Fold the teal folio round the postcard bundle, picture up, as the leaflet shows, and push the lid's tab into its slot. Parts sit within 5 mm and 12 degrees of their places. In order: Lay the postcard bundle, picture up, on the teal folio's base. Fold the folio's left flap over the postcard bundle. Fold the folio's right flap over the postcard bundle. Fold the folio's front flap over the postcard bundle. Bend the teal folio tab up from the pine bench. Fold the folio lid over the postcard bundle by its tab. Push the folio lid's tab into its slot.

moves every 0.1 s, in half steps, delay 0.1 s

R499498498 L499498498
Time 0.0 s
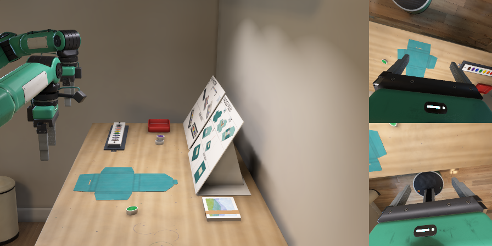C516 R412605536500600499513499401110e397562445 L398599650499600500488500599110e326557706

B502500504
B508499516
B515498531
B522498544
B527497555
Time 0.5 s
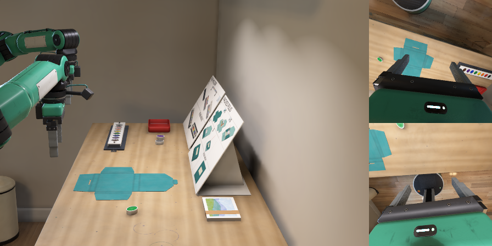C516 R419605546500600499521499402110e412563455 L396599659499600500479500598110e319557709

B531497564
B534497569
B534497570
R496498499 L496498499 B533498568
B530498562
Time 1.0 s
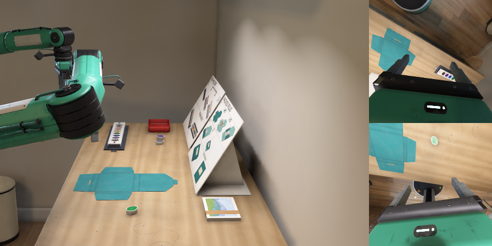C516 R435606585500600499548499412110e450562492 L382599687499600499453500588110e295557714

B525498552
B519498540
B513498526
hold
hold
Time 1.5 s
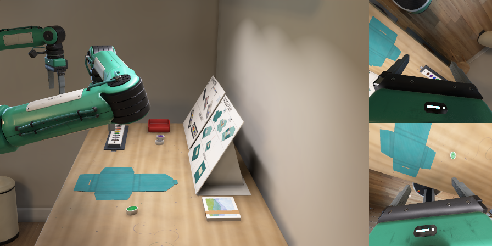C516 R438605601500600499556499417110e466562513 L374599697499600499444500583110e283557714

hold
hold
hold
hold
hold
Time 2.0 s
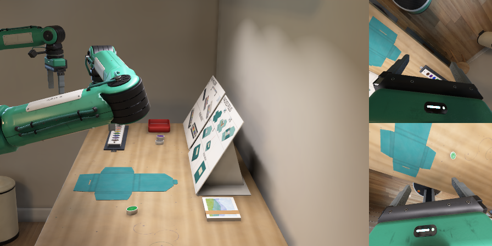C516 R438605601500600499556499417110e465562513 L374599696499600499444500583110e283557714

hold
R518508492500512500500 L514512495498492501492
R538516489500524502500 L532530494495482505479
R553524486499532504500 L551546492494476509500
R557526485499536504500 L560554490493470511487
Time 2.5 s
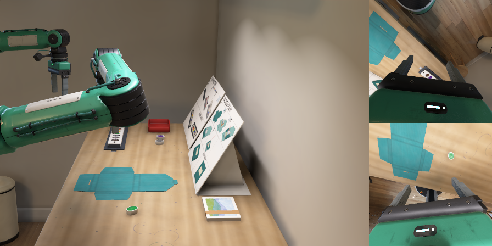C516 R446610599498600498540499408110e466565510 L382607695495600495433500574079e291556714

R557526485499536504500 L563558487492468508500
R555524485499536504500 L563558487490466508486e576502500
R553524486500536502500 L563560489488466507500e577506498
R555524487500536502500 L564560489488466505486e575516498
R555524487501536502500 L566560490488466505500e575522496
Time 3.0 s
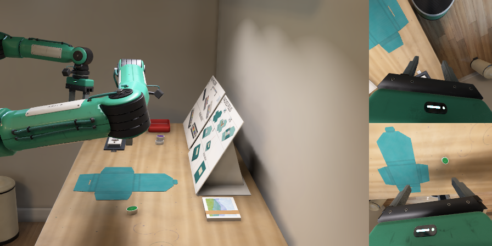C516 R462617595494600499506499400110e466570504 L400624692490598482413500548048e311558714

R555524487501536502500 L566560490488466505487e571526495
R557526487501536504500 L567560488489466503500e567530494
R555524487501536504500 L566558490487468501486e565536493
R555524487501536502500 L566558490487468501500e564538491
R555524487501536502500 L566558490487466501488
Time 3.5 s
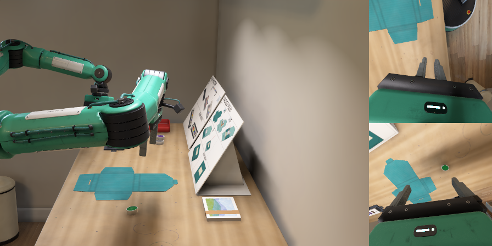C516 R478624592491600503472500404110e466574499 L419641690494595468402500519011e330566713

R554524489501536502500 L566558490487466501500
R554524489501536502500 L564556489486468499493
R556524489501536502500 L556546491488472497500
R556524489501536502500e501508502 L540534496492478498500
R555524487502536500500 L521516497
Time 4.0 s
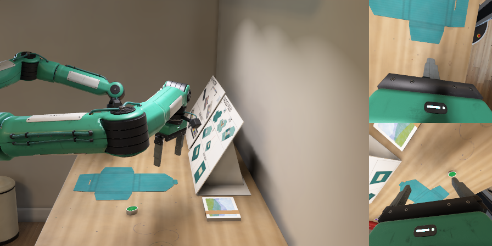C516 R492631589489599507443499418110e467578498 L433654688502591458400499494000e342577710

R555524487502536500500
R554524489503536503500
R556524491503536503500
R556524489502536500500
R556524489502536500500
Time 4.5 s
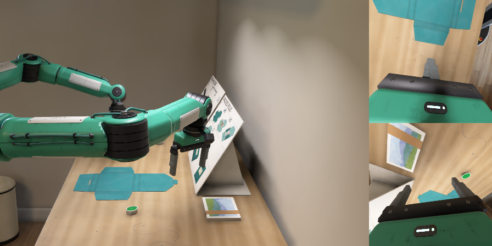C516 R508638586491599512419499442110e467581498 L434654688503591458400500494000e342577710

R556524489504536501500
R556524489504536499500
R554524489504536499500
R556524489504536501500
R556528489504536501500
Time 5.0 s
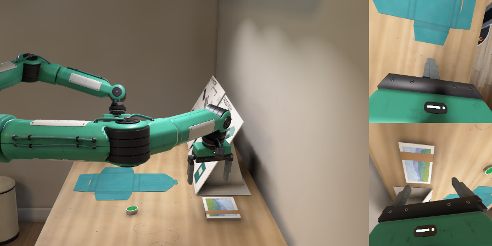C516 R526646583495598519403499476110e468585501 L434654688503591458400500494000e342577710

R554536491502534499500
R539548491502526499500
R520560495502516500500
R507558498
R500548498500502498500
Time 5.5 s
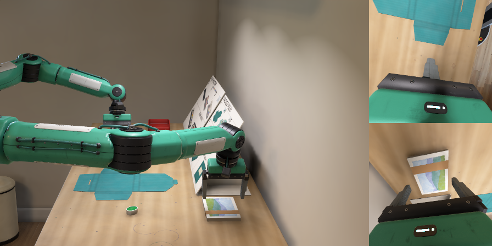C516 R534659582498598521400499493110e468592505 L434654688503591458400500494000e342577710

R498528500
hold
hold
hold
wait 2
R496494499e500494508 L496498499
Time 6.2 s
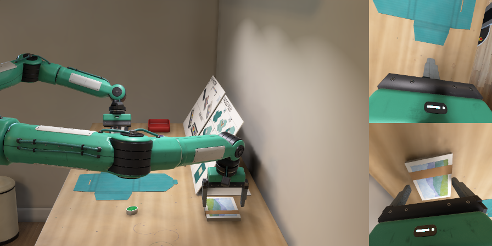C516 R534663582499598521400500493110e468594505 L434654688503591458400500494000e342577710

hold
hold
hold
hold
R491508502
R487518503500498500500
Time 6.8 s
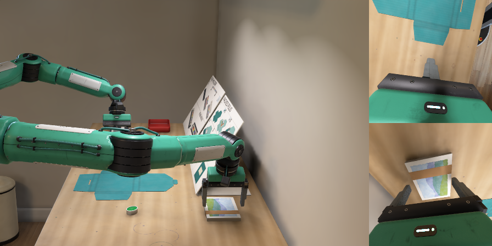C516 R534663582499598521400500493110e468593505 L434654688503591458400500494000e342577710

R489524501
R494522501
hold
R498500500
R498498500500500500482
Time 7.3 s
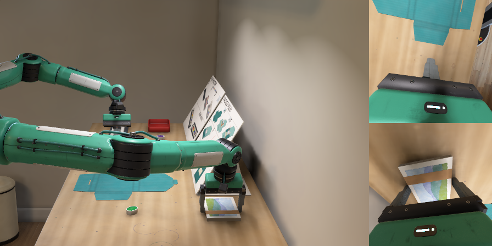C516 R532668582498598521400500493110e468595505 L434654688503591458400500494000e342577710

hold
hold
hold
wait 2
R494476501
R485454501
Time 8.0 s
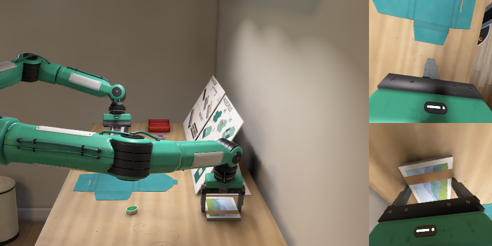C516 R532667582498598521400500492104e468595505 L434654688503591458400500494000e342577710

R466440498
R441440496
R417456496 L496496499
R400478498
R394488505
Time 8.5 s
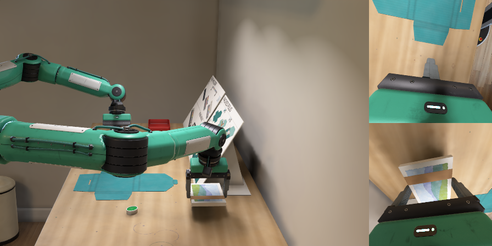C516 R515655582499598521400501493104e466588492 L434654687503591458400500494000e342577710

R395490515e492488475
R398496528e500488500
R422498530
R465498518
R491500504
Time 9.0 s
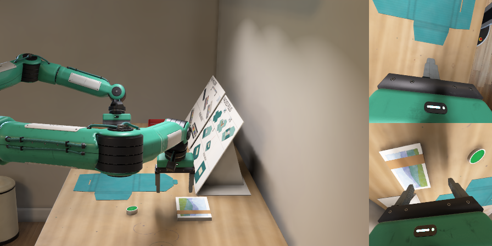C516 R494654587499598521400500493092e465586488 L434654688503591458400500494000e342577710

hold
hold
R520502495492500500506
R544506490482500498517
R563512487476500498500
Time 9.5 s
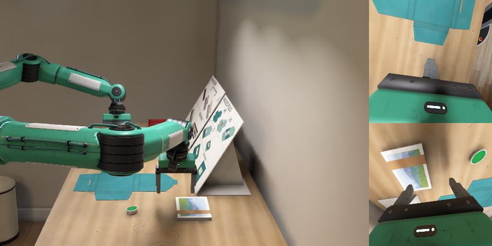C516 R500656586499599512400500493109e466586492 L434654688503591458400500494000e342577710

R572518485472500497500
R550530490480500497500
R520536495490500498500
R503524495
hold
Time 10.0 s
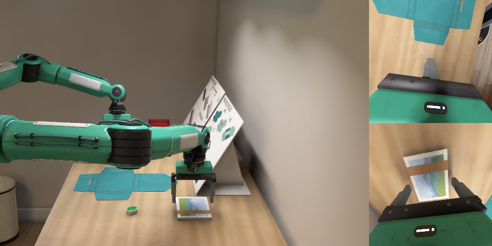C516 R510663583500600500400500493109e468588502 L434654687503591458400500494000e342577710

hold
hold
R498512500500502500500
R498524500
R498528500
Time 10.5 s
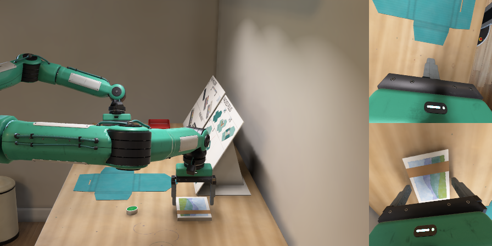C516 R510667583500600500400500494109e468589502 L434654688503591458400500494000e342577710

R498522500
R498512500
hold
hold
R496500499500500500483
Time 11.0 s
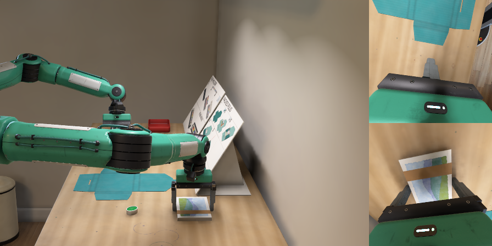C516 R510669583500600500400500493108e468590503 L434654688503591458400500494000e342577710

hold
R498500500
hold
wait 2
R494478499
R487454501
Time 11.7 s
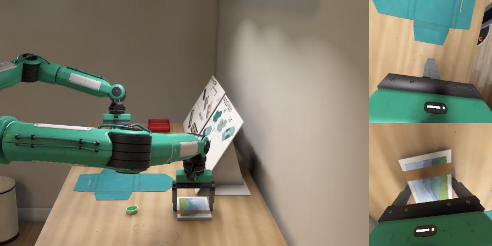C516 R510668583500600500400500493104e468590503 L434654688503591458400500494000e342577710

R467440508
R443442515e499472496
R422460526e501476506
R410480540e502488517
R408494554e505494538
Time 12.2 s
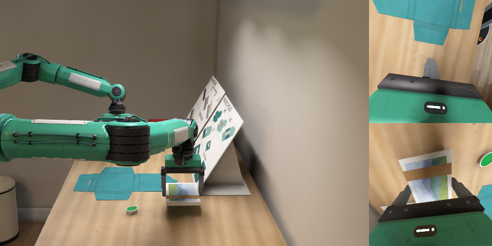C516 R496657588501600500400501494104e468584501 L434654687503591458400500494000e342578710

R412498563
R415502568
R419502571
R421502571
R421504571
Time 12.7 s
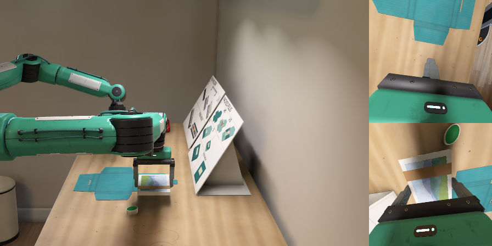C516 R471657608500600500400500494104e469583517 L434654688503591458400500494000e342577710

R419504571
R419502571e492498581
R421502571
R423502570
R426506564500498502500
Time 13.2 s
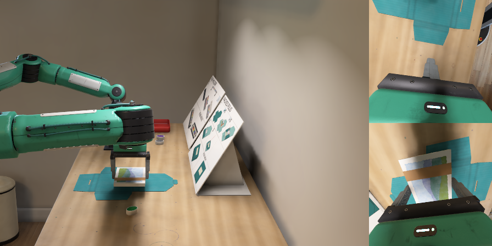C516 R450659628501600500400501494104e467584539 L434654688503591458400500494000e342578710

R435510556
R459526533502500500500
R483536510
R498524500
R500506498
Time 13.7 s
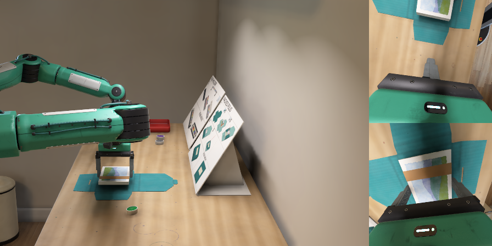C516 R440665636500600500400500493104e464588549 L434654688503591458400500494000e342578710

hold
hold
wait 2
R501498494
hold
hold
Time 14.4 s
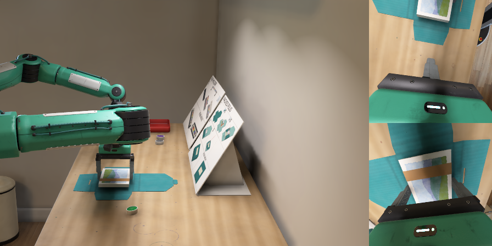C516 R441666636500600500400500493104e464588548 L434654688503591458400500494000e342578710

hold
R500510498
R503520497
R503516497
R500506498500502500510
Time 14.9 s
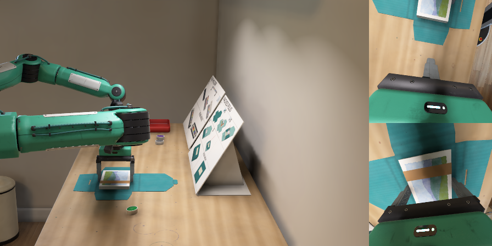C516 R441669636500600500400500493104e464590549 L434654688503591458400500494000e342578710

hold
hold
hold
R500500498
R501484496500498500500
R499466496500494500489
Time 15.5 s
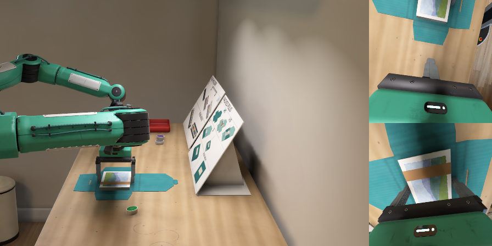C516 R441668636501600500400500493110e464589549 L434654688503591458400500494000e342578710

R500470492502482499500
R500484490503468495480
R501494488503464495500
R503498488503464495490e502490490
R503498488503462495500e502490492
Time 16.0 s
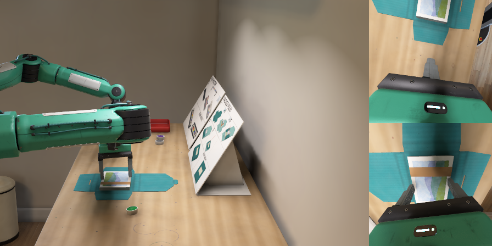C516 R442664634503600502405504470080e465586545 L434654688503591458400500494000e342578710

R503496488501462494490e502494490
R501498488503464495500e502500490
R501498488503464495490e503500488
R503496488504462493500e503498488
R503496488504462493490e503500486
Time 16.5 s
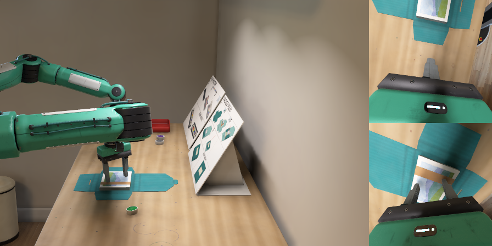C516 R443664631507600507422510439059e466584541 L434654688503591458400500494000e342578710

R501498488503464495500
R501498488503464497490
R500498490505464497500
R500498490507464498490 L499500496502500500500
R500498490507464498500 L499510487514500501500
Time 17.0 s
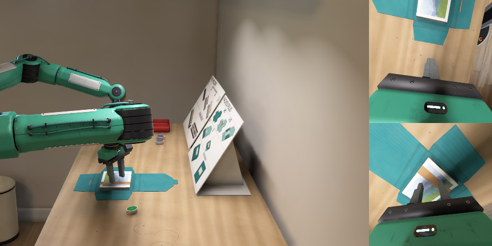C516 R443663629508599513448516416030e467584535 L434654688503591458400500494000e342578710

R499496489507464498490 L499522477527500500500
R499496487507462498500 L499528471533500502500e527470482
R501498488507462498491 L499530471534500502500e537468476
R500498490506464499500 L501530471534500502500e542472471
R499500489504464499490 L500532473534500502500e543476467
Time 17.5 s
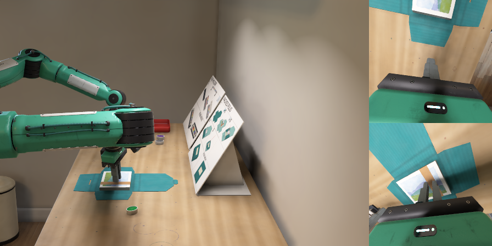C516 R443663626503598522481522404010e468585528 L434661682501599483400500494000e349570705

R499502489505464497500 L499532477531500501500e540494473
R499508489507468498500 L498534481524500502500e531516483
R498518493504480499500 L497534489512500501500e523526491
R498526500 L499530496504500499500e516520494
R498518501 L498516500
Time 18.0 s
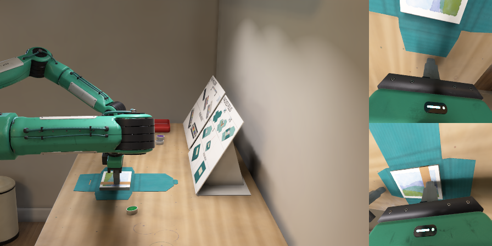C516 R443665624499597526507526404000e469587524 L434670677500600504400500494000e356571701

L498516500
hold
L498516500
L499514498
L500508490
L500502482
L500498482
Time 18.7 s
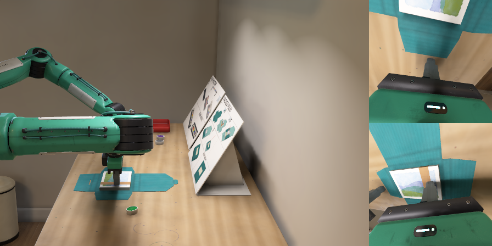C516 R443665624499597526507526404000e469587524 L434670676500600505400500494000e356571700

R498516501 L500496490
L499492494
L501490496498502500500
L500492502
L500496510
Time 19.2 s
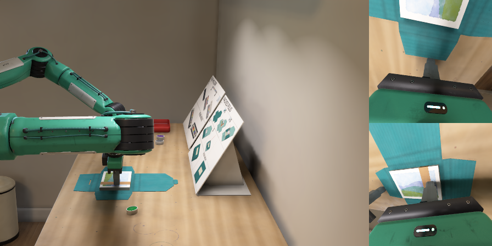C516 R443665624499597526507526404000e469587524 L434669675500600505400500495000e356570700

L499504512
L499510506
L499508494
L499500485
L499496485
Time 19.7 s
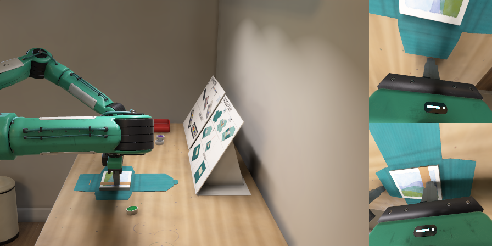C516 R443665624499597526507526404000e469587524 L434670675500600504400500495000e356571700

L499488494
L500478492
L499472487
L500470484
L501472480e504482493
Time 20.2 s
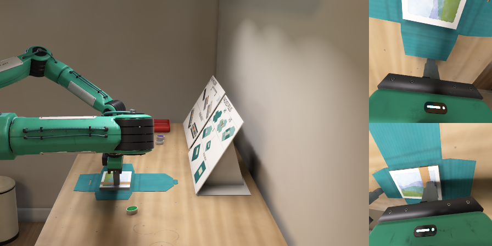C516 R443665624499597526507526404000e469587524 L434665674500600505400500495000e355568700

L501474469494500501500
L502480459492500500500
L502496451488500499500
L501514453486500499500
L501536478478500499500
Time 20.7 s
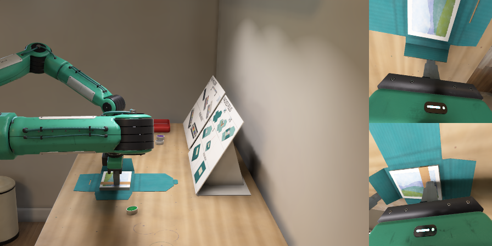C516 R443665624499597526507526404000e469587524 L435662663500600496400500494000e357568699

L500548502471500499500
L499538506472500497500
L499516498476500498500
L500498492486500499500e492514506
L500490490
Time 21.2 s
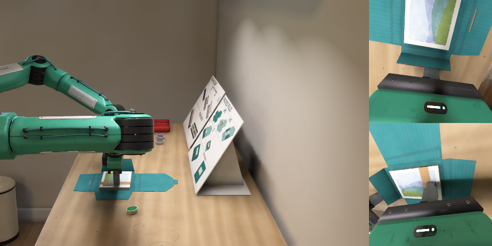C516 R443665624499597526507526404000e469587524 L435669663502597475400500494000e353579704

L499484485
L500482482
L501484480
L501488478504502501500
L499494477506500501500
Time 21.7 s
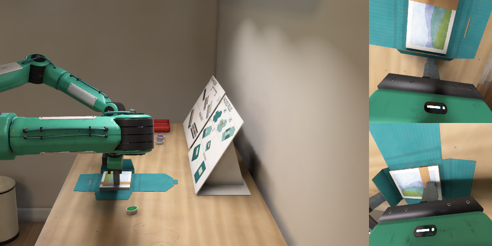C516 R443665624499597526507526404000e469587524 L435666659502597475400500494000e354576703

L499498477504500501500
L501490480490500500500
L501480480474500498500
L499480469464500497500
L500484457462500497500e486542513
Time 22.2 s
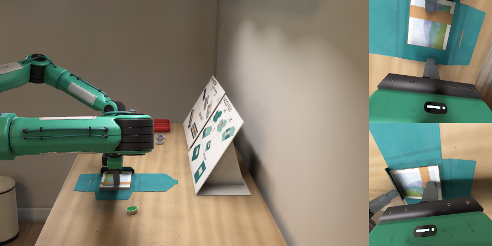C516 R443665624499597526507526404000e469587524 L435662653502594466400500494000e352580705

L502488459464500497500
L501494471464500497500
L500506484466500498500
L500516492467500498500
L499522494476500498500
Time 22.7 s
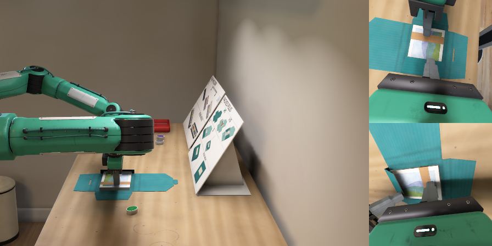C516 R443665624499597526507526404000e469587524 L436662644504575434400500494000e348594707

L499524496486500499500
L499518498
L498514500
L498516501
L498516501501502502500
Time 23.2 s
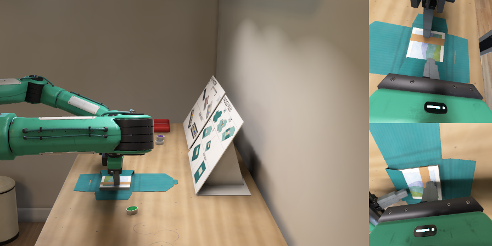C516 R443665624499597526507526404000e469587524 L436664643505570429400501494000e347599707

hold
hold
R499496496498500501500
R502480484494500501500
R510480453486502499500
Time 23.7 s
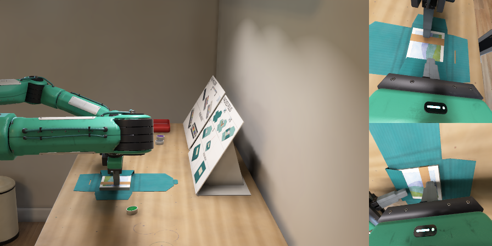C516 R444665623498597524507525403000e469586523 L436664644504570429400501495000e348600707

R516494417478500499500
R521504398471500499500e500480459
R521508398472500497500e498478456
R518514418476500498500
R513520439480500499500 L496516501
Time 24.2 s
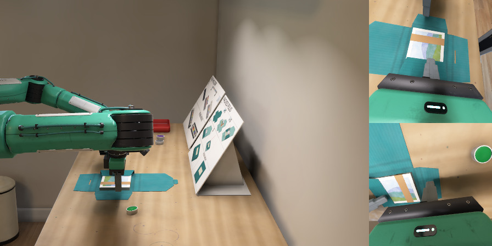C516 R449665598500600501507501400000e469582512 L436664643504570429400501495000e348600707

R508524469
R500528490
R498518500
hold
hold
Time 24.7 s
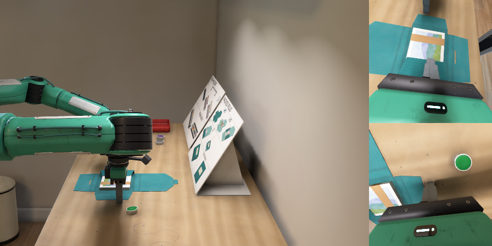C516 R450669594500600497507497400000e469583511 L436664644504570429400501495000e348600707

hold
R496504516
R495500528
R496498524
R498494510
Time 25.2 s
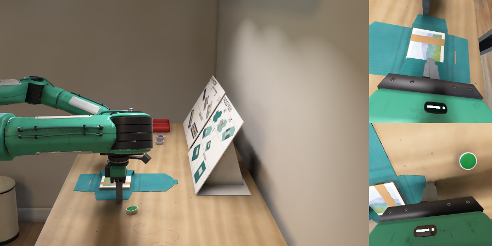C516 R449669597500600496507496400000e469583514 L436664644504570429400501495000e348600707

R499492506
R497492503
R499494498
R498496491
R499502489
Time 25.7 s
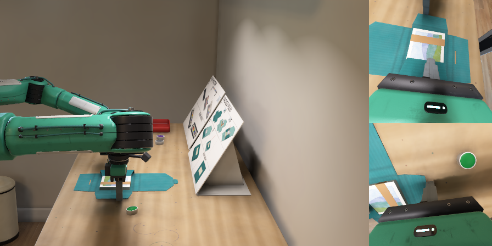C516 R449668596500600497507497400000e469583513 L436664644504570429400501495000e348600707

R499508496
R500508508
R498502516
R499494514
R498488508
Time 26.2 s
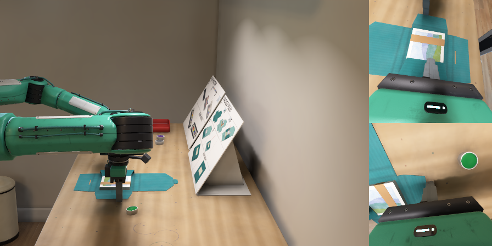C516 R449668597500600496507496400000e469583514 L436664643504570429400501495000e348600707

R498478510
R497472512
R497468514
R497470520
R497472530504500501500
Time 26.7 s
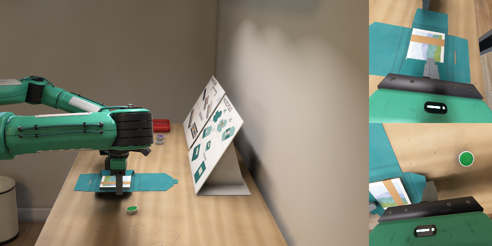C516 R449662600500600496507496400000e469580515 L436664643504570429400501495000e348600707

R494478540508500500500e499488520
R494494548512500501500
R495514546514500501500
R498540526522500501500
R501554502529500501500
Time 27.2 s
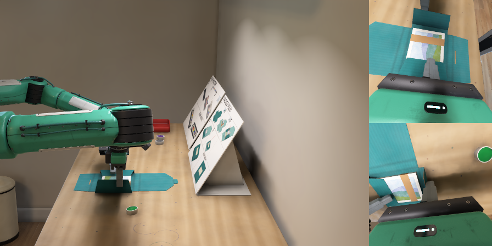C516 R448665610499599511507511401000e469583518 L436664644504570428400501495000e348600707

R501538494518500500500
R498512500
R498494508502500500500
R497488512
R499480514
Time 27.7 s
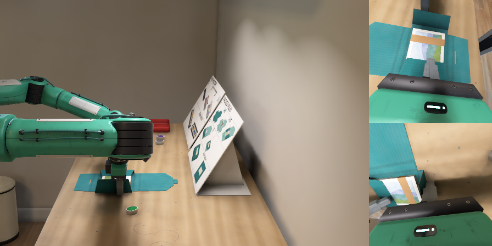C516 R448667610499599517507517402000e469586514 L436664644504570429400501495000e348600707

R498478518
R497482520
R497488520
R497494520498500500500
R499496522496500499500
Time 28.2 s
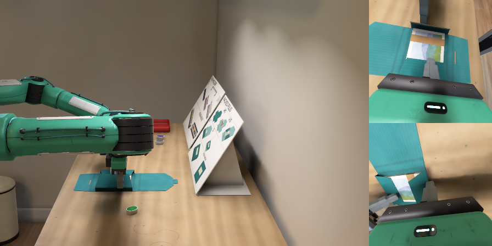C516 R448664615499599516507516402000e469585519 L436664644504570429400501495000e348600707

R498486526496500499500
R496478526496500499500
R497484528
R496496532
R498512524e497502528
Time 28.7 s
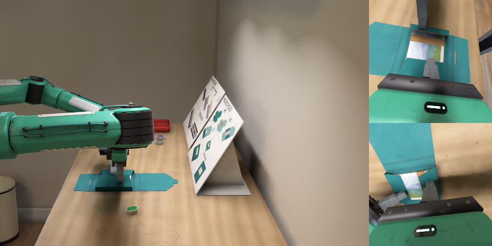C516 R447661623499599514507514401000e468583527 L436664644504570429400501495000e348600707

R499522514 Le507498496
R499516506
hold
hold
hold
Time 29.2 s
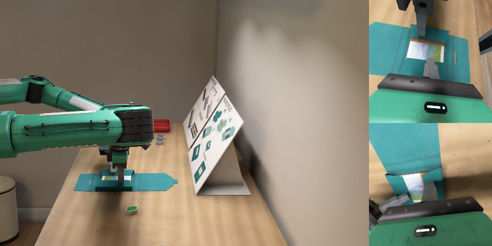C516 R447664624499599514507514401000e468583530 L436664644504570429400501495000e348599707

hold
hold
hold
R500502502
hold
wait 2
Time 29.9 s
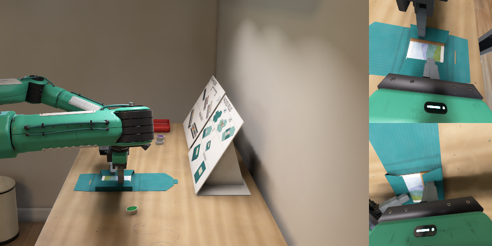C516 R447664624499599514507514401000e468584530 L436664644504570429400501495000e348599707

R499498506500500500520
R499498512500500500540
R498498518500500500540
R499498522500500500540
R498498524496500501527
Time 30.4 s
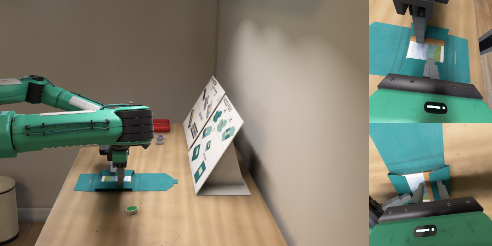C516 R447663628499599514507514401053e468584534 L436664644504570429400501495000e348599707

R498500524492500500531
R498502526492500498500
R496504524492500498505
R497508520488500499500
R499514514485500501500 L496514501
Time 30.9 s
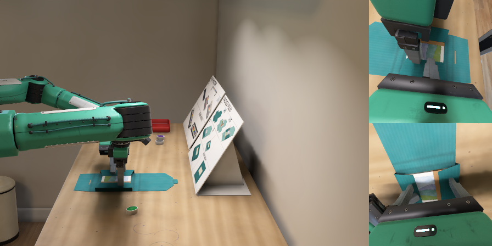C516 R447664634500600506507506400096e465584545 L436664644504570429400501495000e348599707

R498516508490500500500 L495502513
R497516503 L487488526
R498514500 L461482523
L431484512501498502500
L411496503e430484532
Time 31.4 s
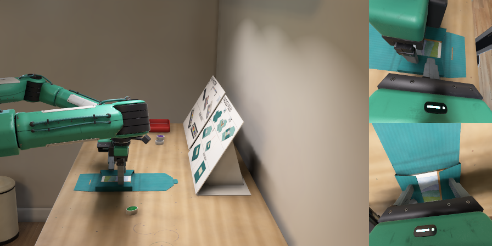C516 R447665636500600499507499400096e464584549 L430662648504571429400500495000e339597712

L402502496501498502500
L401504494
L405506493499500504500
L421514493
L444522494499500504500e463504507
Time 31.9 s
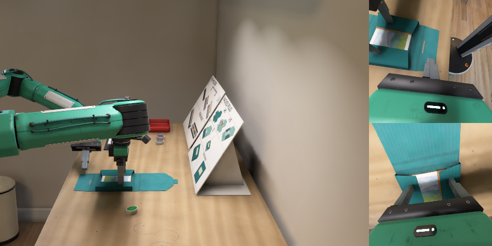C516 R447665636501600499507499400096e464584549 L403664647504571430400498493000e319595718

L470530497e489504501
L492532500e502514499
L500522500
hold
hold
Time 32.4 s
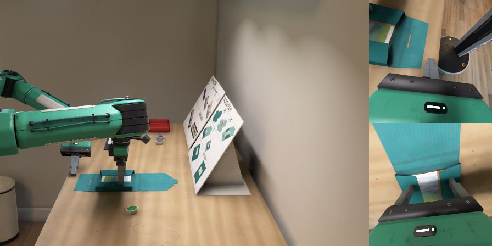C516 R447665636501600499507499400096e464584549 L399668647503570429400497493000e317596719

R498518500 L518506502
R498522500 L530498503502502500500
L531496501
L515492499
L507490498
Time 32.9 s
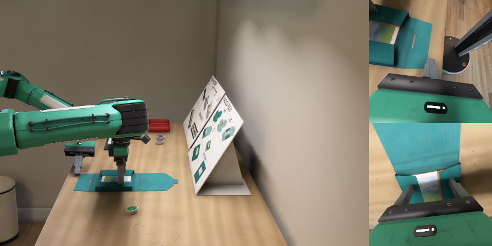C516 R447665636501600499507499400095e464584549 L402668647501571429400496494000e320596718

L507490498
L499492498
L492496498
L490504498
L496510499
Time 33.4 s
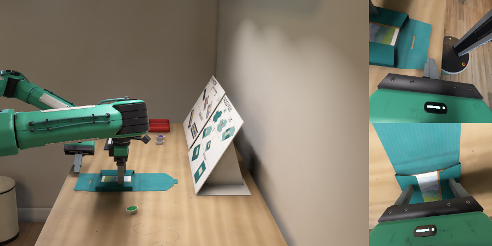C516 R447665636501600499507499400095e464584549 L401666647502571429400496494000e319596718

L508506500
L516500500
L513492499
L511484499500498498500
L511476499501498488500
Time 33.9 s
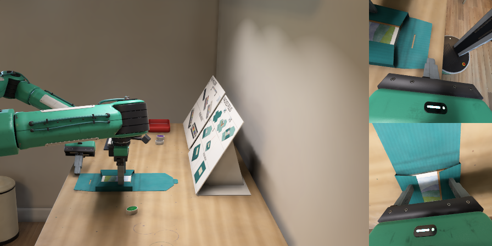C516 R447665636501600499507499400095e464584549 L402667647501571429400496494000e320596718

L513472499501500478500
L515470499503500470500e476490504
L518470500502500466500
L523474499503500462500
R497520497 L525478500503500464500
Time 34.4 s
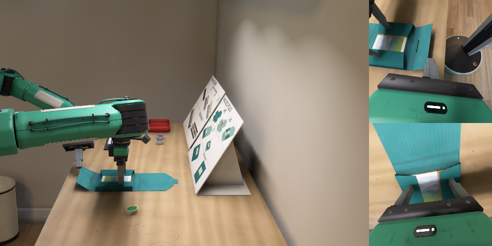C516 R447665636501600499507499400095e464584549 L405659647518570431402519494000e312595719

R497514497 L531484499501500471500
R497508497502500500508 L531488501500500482528
R499506498 L521474499496500491500
R499508498 L505462497493502496533
L486490499
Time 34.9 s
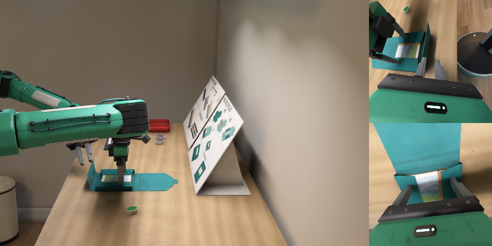C516 R447665636501600499507499400103e464584549 L412654648530564430407537495038e310597720

R498508500 L474532498
R498514500 L478552497e490520500
R498520500 L488550497e502516499
L499530498
R499520498501500502500 L500512498
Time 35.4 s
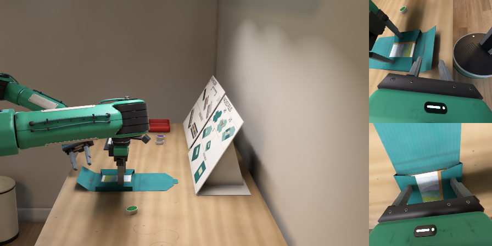C516 R447665636501600499507499400104e464584549 L407662647530563429408538495045e308600719

hold
L500500500
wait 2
L502500499
hold
L502500499
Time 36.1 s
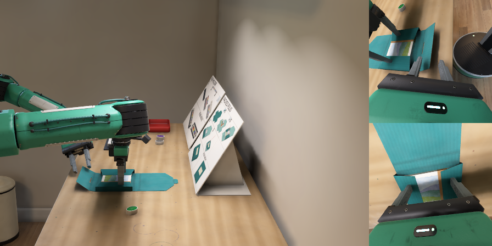C516 R447665636500600499507499400103e464584549 L407663647530563429408538495045e308601719

hold
hold
L516498500500500500495
L529494501500500500483
L525488498
L516484500500500500486
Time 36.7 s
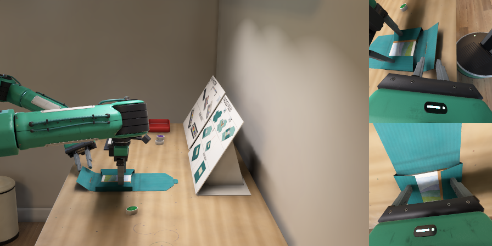C516 R447665636500600499507499400103e464584549 L411662648530563429408538495028e312601719

L515482499501500504500
L515484499500500508495
L513488499499500514500
L508490500500498518500
L504494499499500514500
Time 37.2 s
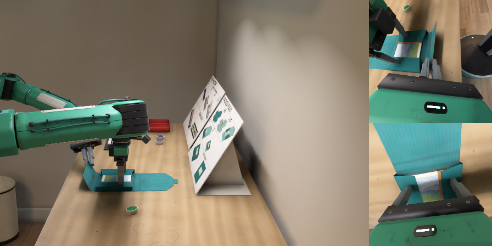C516 R447665636500600499507499400103e464584549 L415658648525565428405530494007e318598718

hold
L500500498500500500500
L500500498500500500492
hold
hold
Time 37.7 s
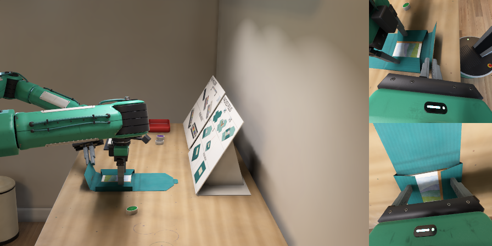C516 R447665636500600499507499400103e464584549 L415658648522566428404526494001e319598718

hold
L499498498501500502500
L502492499500500510500
L509486498500500518500
L513482499498500524500
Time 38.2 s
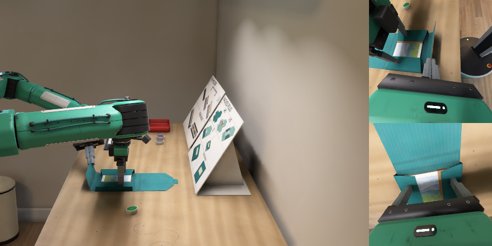C516 R447665636500600499507499400103e464584549 L416657648520567428403522494001e322596718

L515480498498500524500
L519480498498500524500
L523482499499500522500e553478484
L529484499499500522500e556484481
L529486499499500522515
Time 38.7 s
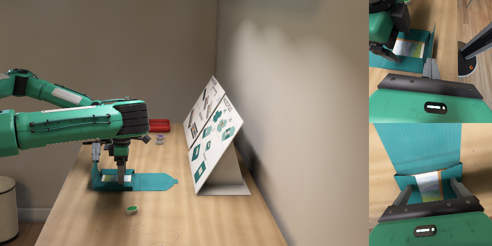C516 R447665636500600499507499400103e464584549 L421654648505568427400500494000e334592714

R497522497 L519490498
hold
L500500500500500500500
L499498504500500498500
L498482518501500486500
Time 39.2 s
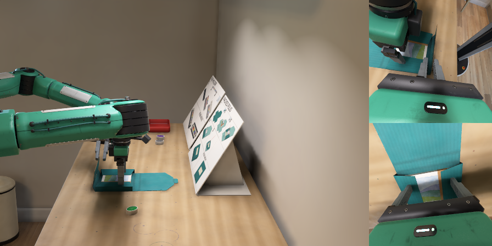C516 R447665636501600499507499400103e464584549 L424653648499568427401492494015e338592713

L488464530502500474505
L465470524498500467500
L448488512494502466500
L451508500495502472500
L464520495495502478500
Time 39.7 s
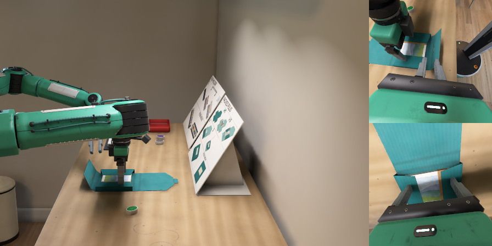C516 R447665636501600499507499400103e464584549 L416648653516565426402518494020e318594719

L473524493494502482500e462522505
L477528492492502482500
L496548491494502476500
L516566492495504472500
L531554493495504480500
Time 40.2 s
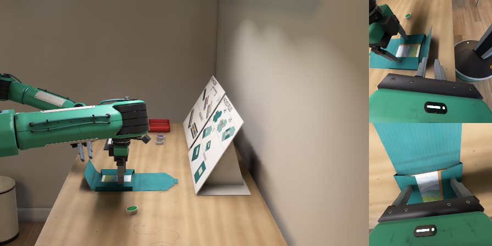C516 R447665636501600499507499400103e464584549 L412660651528555421409540495020e310605719

L536526496496502491500
L533508498
L527502498498500500496
L521498499
L518498500500498500496
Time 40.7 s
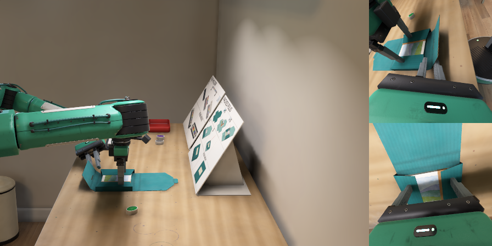C516 R447665636501600499507499400103e464584549 L420664651530551420410544495017e316610717

L516496500
L516498500
L512506501
L506514499e507502498
L504512499
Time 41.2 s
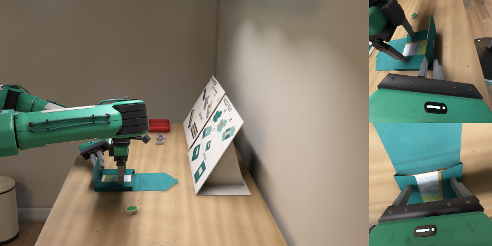C516 R447665636501600499507499400103e464584549 L423664652530551420410544494014e319611716

hold
hold
hold
L499500498502500500507
L494492501
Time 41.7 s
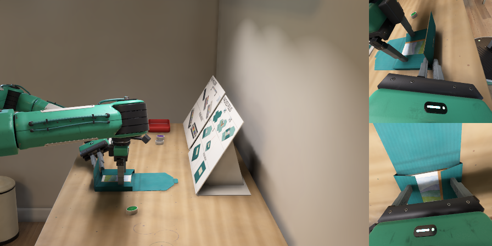C516 R447665636501600499507499400103e464584549 L423664652530551420410544495014e319610716

L493488513
L491486529
L487490534
L481494528
L464496514501498502500
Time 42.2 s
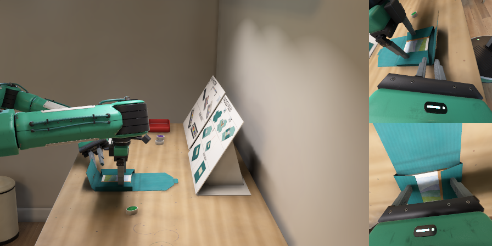C516 R447665636501600499507499400103e464584549 L420662657530552420410544495021e314609717

L451498500503498503500
L452498492e461486507
L461500490
L479500493
hold
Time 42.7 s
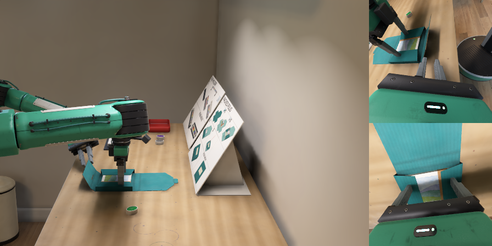C516 R447665636501600499507499400103e464584549 L409662657530553421410543494021e304606719

hold
hold
hold
L498504483
L495506470
L499504469
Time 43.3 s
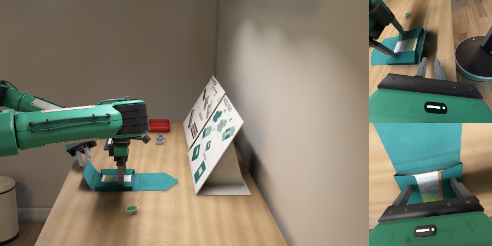C516 R447665636501600499507499400103e464584549 L408662653530553421410543495021e305607719

L510502476
L522500485
L532500494
L535502498498500500500
L535504500497500497500
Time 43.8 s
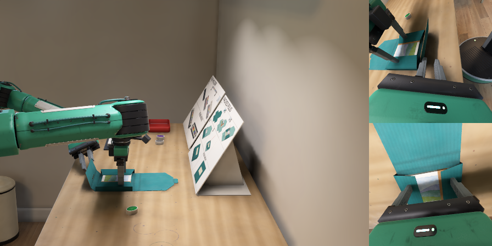C516 R447665636501600499507499400103e464584549 L415663651530552420410543494020e311609718

L531504499
L527502500500500500496
L523502499e526498496
L519500498502500500493
L516498500
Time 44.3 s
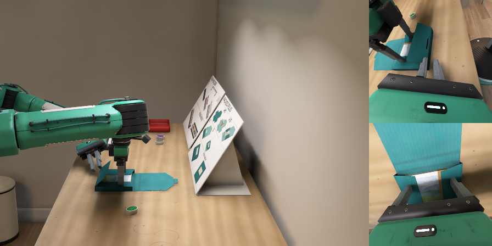C516 R447665636501600499507499400103e464584549 L421663651530552420410544495012e317609717

L516500500
L513508499
L506518499
hold
L500512498
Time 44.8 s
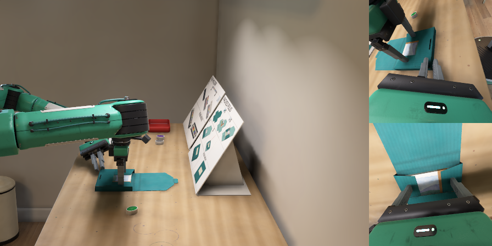C516 R447665636501600499507499400103e464584549 L423664652530551420411544495013e319610716

hold
hold
R499500496 L500512498
R503482497501504502491 L500514498
R517474498502516500500
R534478502502528500490
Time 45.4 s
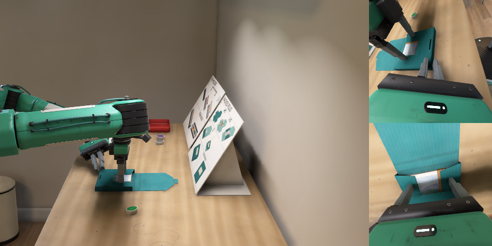C516 R448662636500600499502499400094e464583548 L423664652530551419411545495013e319611716

R543492502502534500500
R545500503502534500491
R545502503502534500500
R543500502500536500491
R543502502500536498500
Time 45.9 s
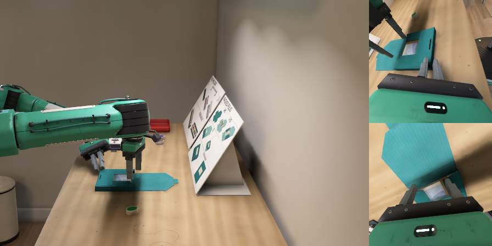C516 R460661638500600500469500405068e464584547 L423664652530551419411545495013e319611716

R543502502500534498491
R545502503502534500500
R545502503502534500491
R543502502500536498500
R543502502500536498491
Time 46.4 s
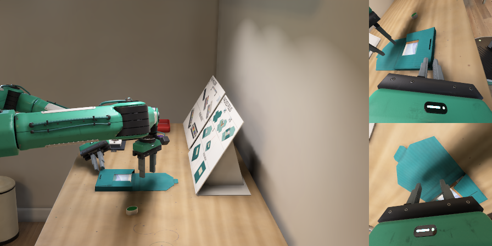C516 R472662639501600501439501421050e464585548 L423664652530551419411545495013e319611716

R543502502500534500500
R543502502500534500491e495502513
R543502502500536498500e495502513
R545502503500536498491e494506515
R545502503502534499500e495508519
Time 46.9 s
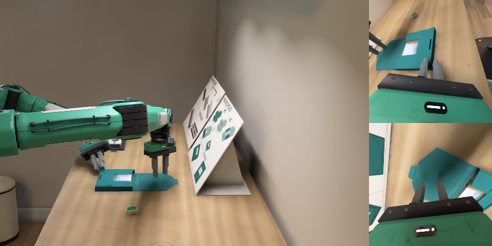C516 R485663640502600501415502448023e463586551 L423664652531551419411545495013e319611716

R543502502502534499492
R543500502500534500500
R543502502500534500493
R543504502500536498500
R543504502500534498494
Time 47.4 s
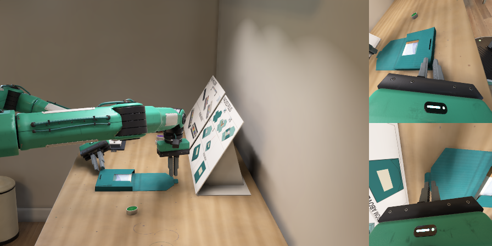C516 R496663641503600500403503476006e461588556 L423664652531551419411545495014e319611716

R536512503500528498500
R527524500500522498500
R515530499500514500500
R504530499
R500518498
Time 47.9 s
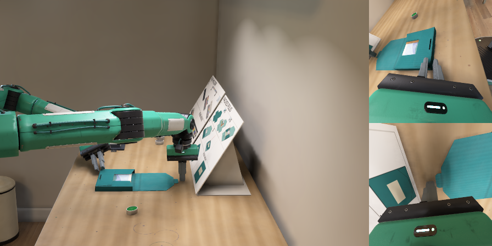C516 R502669641503600500400503493000e459593560 L423664652531551420411545494014e319611716

hold
hold
R488506491
R477502484
R479500486500500500500
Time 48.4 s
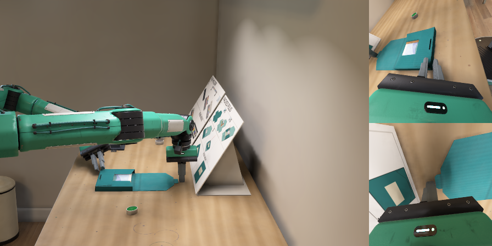C516 R500669640504600500400504493000e461592558 L423664652531551419411545495013e319611716

R489496493
R490494500
R491492502
R500496502
R508498502
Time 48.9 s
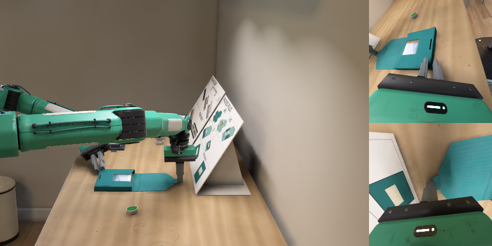C516 R500668639504600500400504494000e461591556 L423664652530551419411545495014e319611716

R508504500
R504510499
R492508498
R484502498
R484498496
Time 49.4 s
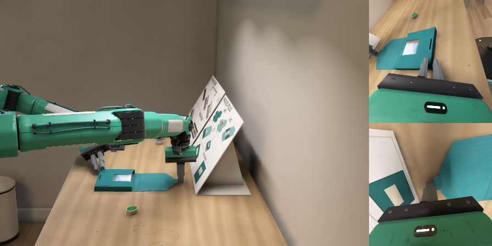C516 R500669639504600500400504494000e461592557 L423664652531551419411545495013e319611716

R488496497
R489490501
R491488502
R487492501
R486496499
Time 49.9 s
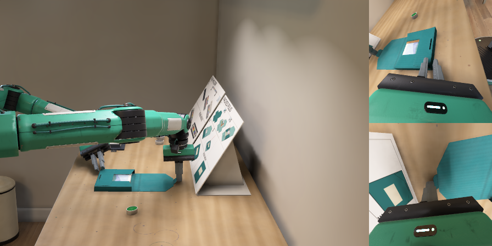C516 R498667639504600500400504494000e461590555 L423664652531551420411545495014e319611716

R484498498
R482502498
R484502498
R486502499500500502536
R490500500501500504500
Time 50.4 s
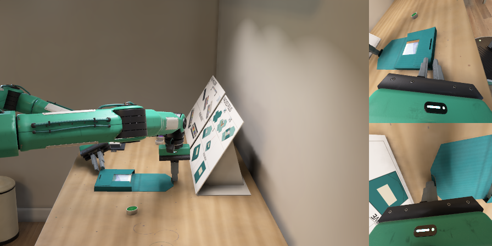C516 R494667639504600500400504493003e462589554 L423664652531551419411545494014e319611716

R494500499501500506500
R499506498
R500510498500500502500
hold
hold
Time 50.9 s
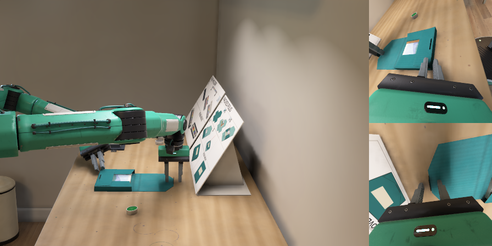C516 R493668639501600500400501493036e462591554 L423664652531551419411545494014e319611716

hold
hold
R500500498
R501500496
hold
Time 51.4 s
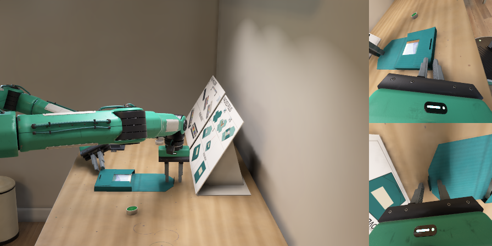C516 R493668639501600500400501493036e462591554 L423664652531551419411545494014e319611716

hold
hold
R501500496500502500473
R499500494500504500500
hold
hold
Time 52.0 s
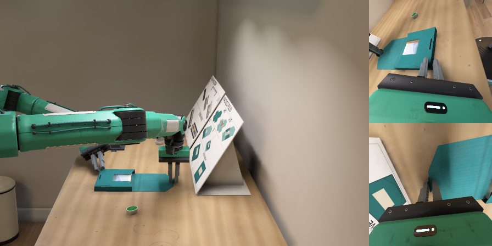C516 R493669638501600500400501495008e462591554 L423664652531551420411545494014e319611716

hold
R500498498500500500492
hold
hold
hold
R500490498
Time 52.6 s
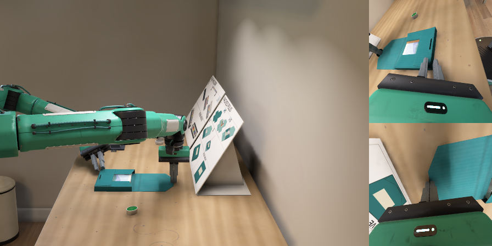C516 R494668638501600500400501495000e462590554 L423664652531551420411545494014e319611716

R499474498
R494452499501500496500
R486432499500500490500
R472418497501500480500
R455414497501500469500e499420479
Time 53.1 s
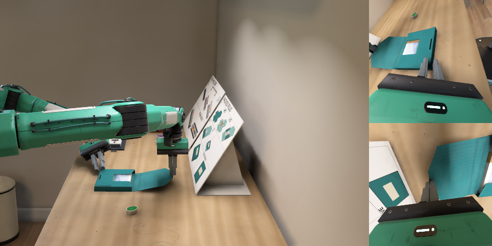C516 R490654638509600500401509496000e463580549 L423664652531551419411545494014e319611716

R439418495502500466500e494418484
R429426497502498466500e487424493
R420440497502498466500
R415454495502500466500
R413468495502500467500
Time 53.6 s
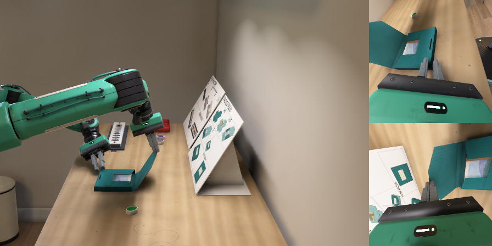C516 R471635637543590502410543496000e459559548 L423664652531551420411545494014e319611716

R413482495501498469500
R418494496501498471500
R425502494500500475500
R448506495500500484500
R476506496
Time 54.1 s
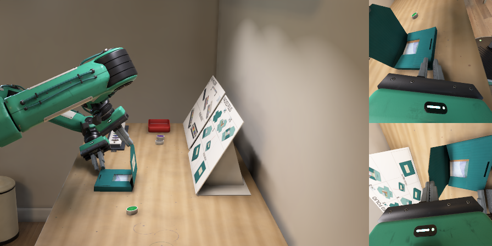C516 R451633637563577503423563497000e451551559 L423664652531551419411545494014e319611716

hold
hold
R505500497499498514540
R513496497499498529540
R539494499500500535540
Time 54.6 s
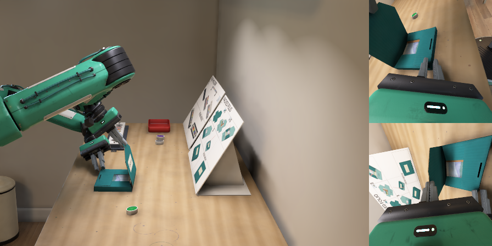C516 R451633636557582502418557496023e454553556 L423664652531551419411545494014e319611716

R564494501499500537540e530526452
R576502502499500537540e528534460
R578514503499500537538e526546471
R576528502499498537500
R572540501499498537500
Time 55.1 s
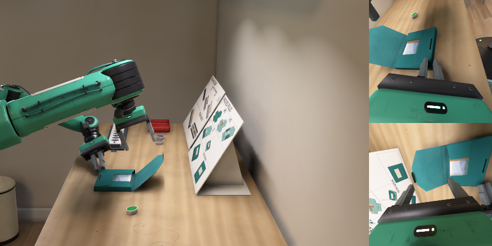C516 R470636637524597501403524495100e461563546 L423664652531551420411545494014e319611716

R555552501500500535500
R537560501500500535500
R516560500500500535500
R499548498500500535500
R476504496505502530500
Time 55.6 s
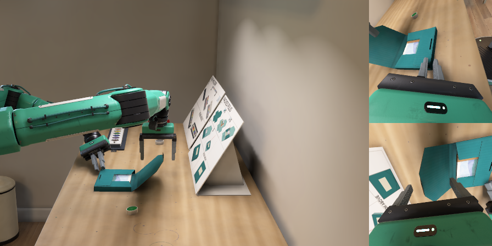C516 R479650638493600500400493495100e464580548 L423664652531551420411545494014e319611716

R458462496513502524500
R446444495519504513500
R439448495524504504500
R433462496520504493500
R431482497514502487500
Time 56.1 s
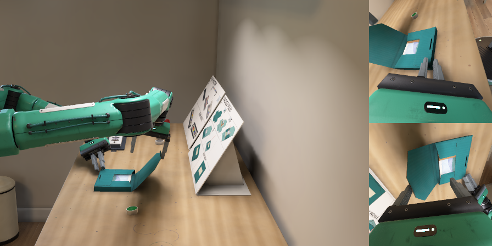C516 R466640637480597515402481496100e467577535 L423664652531551420411545494014e319611716

R427502496509500482500e499474489 L496514499501500502500
R427520496503500480500e495472503
R427536496501500480500e493482519
R429548497500500482500e495500528
R437550495499500487500e494504532
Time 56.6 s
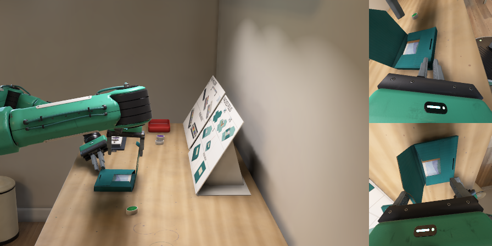C516 R446645636499598521400500495100e466572537 L423664652531550419411546494014e319611716

R445546497500500492500
R460538496501500494500
R472526497501500496500
R486514499
R494504499
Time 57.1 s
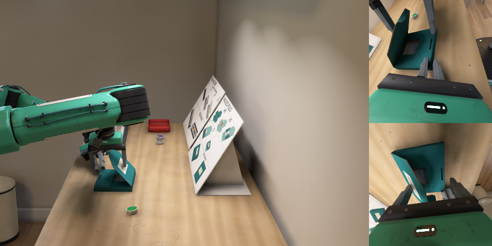C516 R435655636506598521400507496100e465573542 L423664652531550419411545494014e319611716

hold
hold
R494518499500500498495
R490534498499500496482
R492532498499500496500
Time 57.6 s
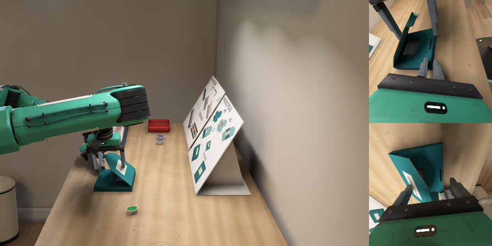C516 R433659635508598521400509496082e464575544 L423664652531550419411545494014e319611716

R498520500500500498485
R500514500
R498510500500500500494
R498504500500500502500
R498504500501500504500
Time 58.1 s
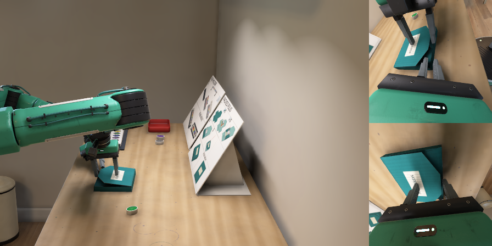C516 R433662636509597521401510496062e464576545 L423664652531550419411546494014e319611716

R500504498501500504500
hold
R502504499
R504504499499500504500
R504504499
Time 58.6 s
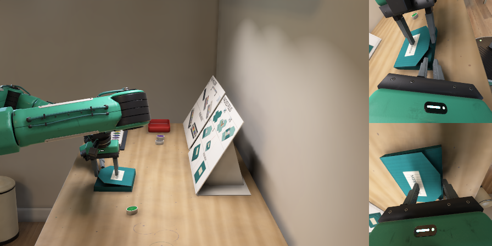C516 R433662636507598521400508495062e465577544 L423664652531550419411546494014e319611716

R504504499
R506504499
hold
hold
R504506499
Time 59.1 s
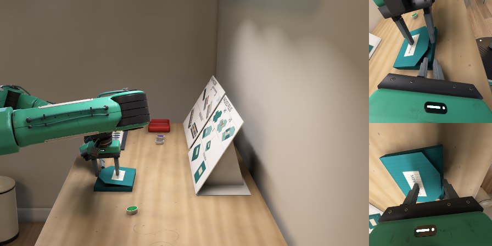C516 R434662636506598521400507495063e465577544 L423664652531550419411546494014e319611716

hold
hold
hold
R504504499
hold
hold
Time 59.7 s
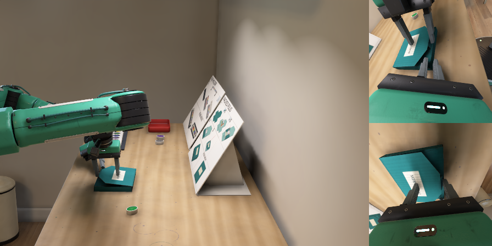C516 R434662636506598521400507495063e465577544 L423664652531550419411546494014e319611716

hold
R506506499
hold
hold
hold
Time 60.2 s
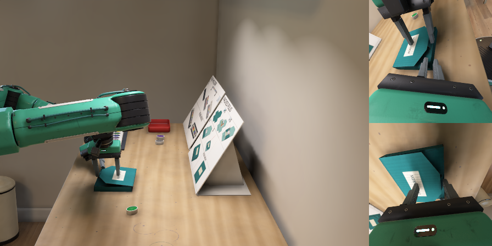C516 R434662636506598521400507495064e465577544 L423664652531550419411546494014e319611716

hold
R506504499
hold
hold
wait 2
R506506499
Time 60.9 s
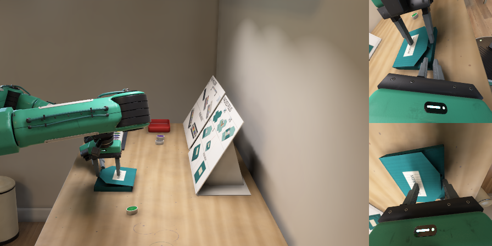C516 R434662636505598521400507495063e465578543 L423664652531550419411546494014e319611716

hold
hold
R506504499
hold
R504504499
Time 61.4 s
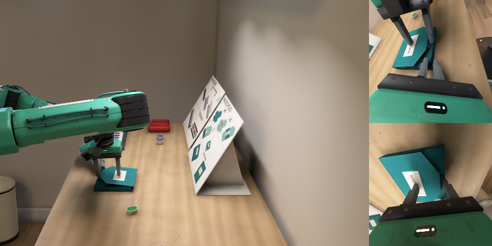C516 R435662636505598520400507495063e465578543 L423664652531550419411546494014e319611716

hold
hold
hold
R504500499
hold
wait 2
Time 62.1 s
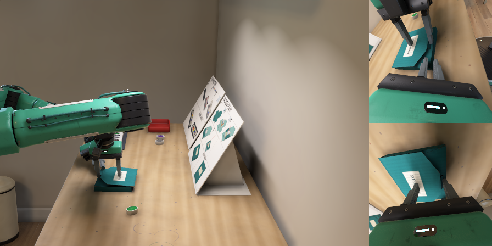C516 R435663636506598521400507495063e465578543 L423664652531550419411546494014e319611716

R498500500500500500500
R494500499 L497514497
R488500497501500502500
R488498497
R488498499499500504500
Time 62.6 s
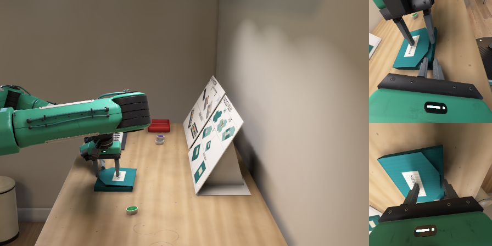C516 R433662635504598521400505495062e465578543 L423664652531550419411546494014e319611716

R488500499500500508500
R490502500500500510500
R492504498500500510500
R492504498500500508500
R497504497501500506500
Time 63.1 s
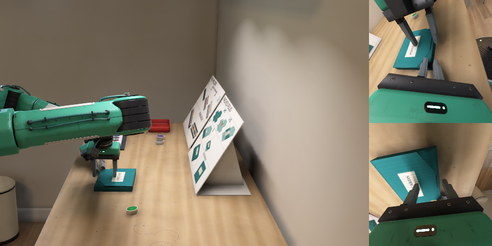C516 R431663636497598521400498496063e465580542 L423664652531550419411546494014e319611716

R497506497
R500500498500500500500 L500498498500500500500
R499500498
hold
hold
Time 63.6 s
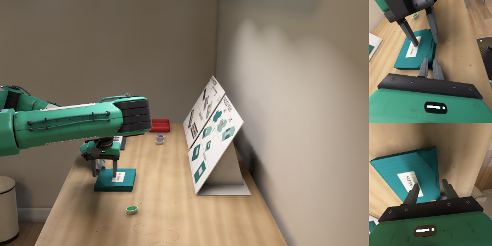C516 R431663636497598521400498496062e466580542 L424664652531550419411546494013e318611716

hold
hold
R499482498 L493482502
R497460497500500500503 L492462506502500500509
R498440491 L492440515503498503500
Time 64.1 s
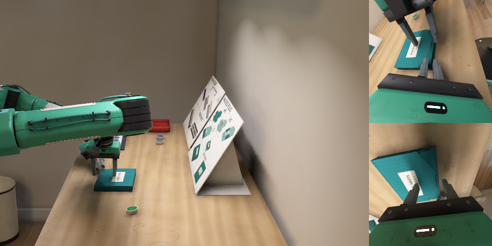C516 R431659636497598521400497495065e465578541 L423660653531551420411545494022e317609717

R501430480500500500510 L490430524506498508526
R503428462 L493432535511496515500e502436509
R503432447500500498510 L498440543515494522531e513432505
R502436441 L499442545519494525500
R501442445499500498505 L497446545519494525521
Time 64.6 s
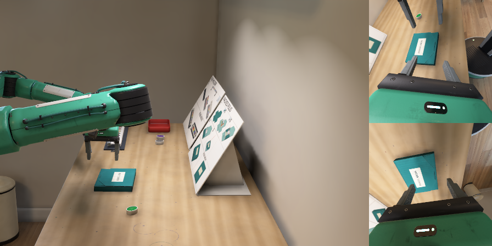C516 R431641625498598521400499495085e466569529 L422643663525564427405532494074e316593719

R503454455 L499454539516494520500
R502466467e497480468 L499464531513494515500
R500482482 L498482516
L499494504503500503500
hold
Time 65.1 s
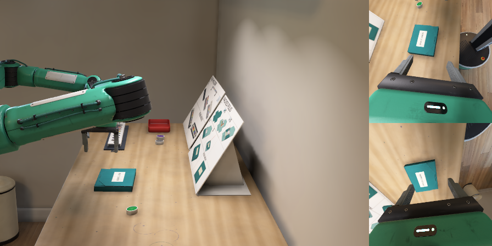C516 R432633618498598520400499495090e466564521 L421636670520573434402521493090e318585718

L499498498
hold
hold
R497498497
L497498495
hold
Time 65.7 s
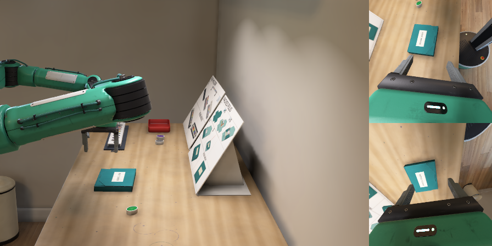C516 R432633618498598520400499495090e466564522 L421635670520573435402520494090e318585718

hold
hold
hold
hold
hold
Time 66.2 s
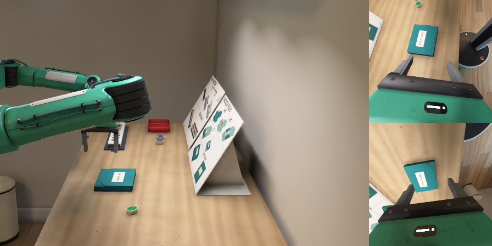C516 R432633618498598520400499495090e466564522 L421635670520573435402521494090e318585718

hold
hold
hold
hold
hold
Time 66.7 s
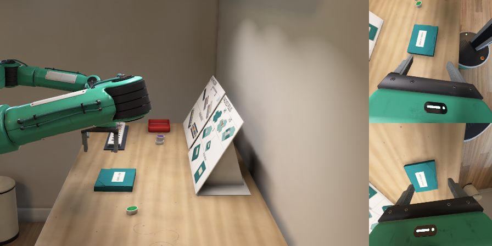C516 R432633618498598520400499495090e466564522 L421635670520573435402521494090e318585718

done
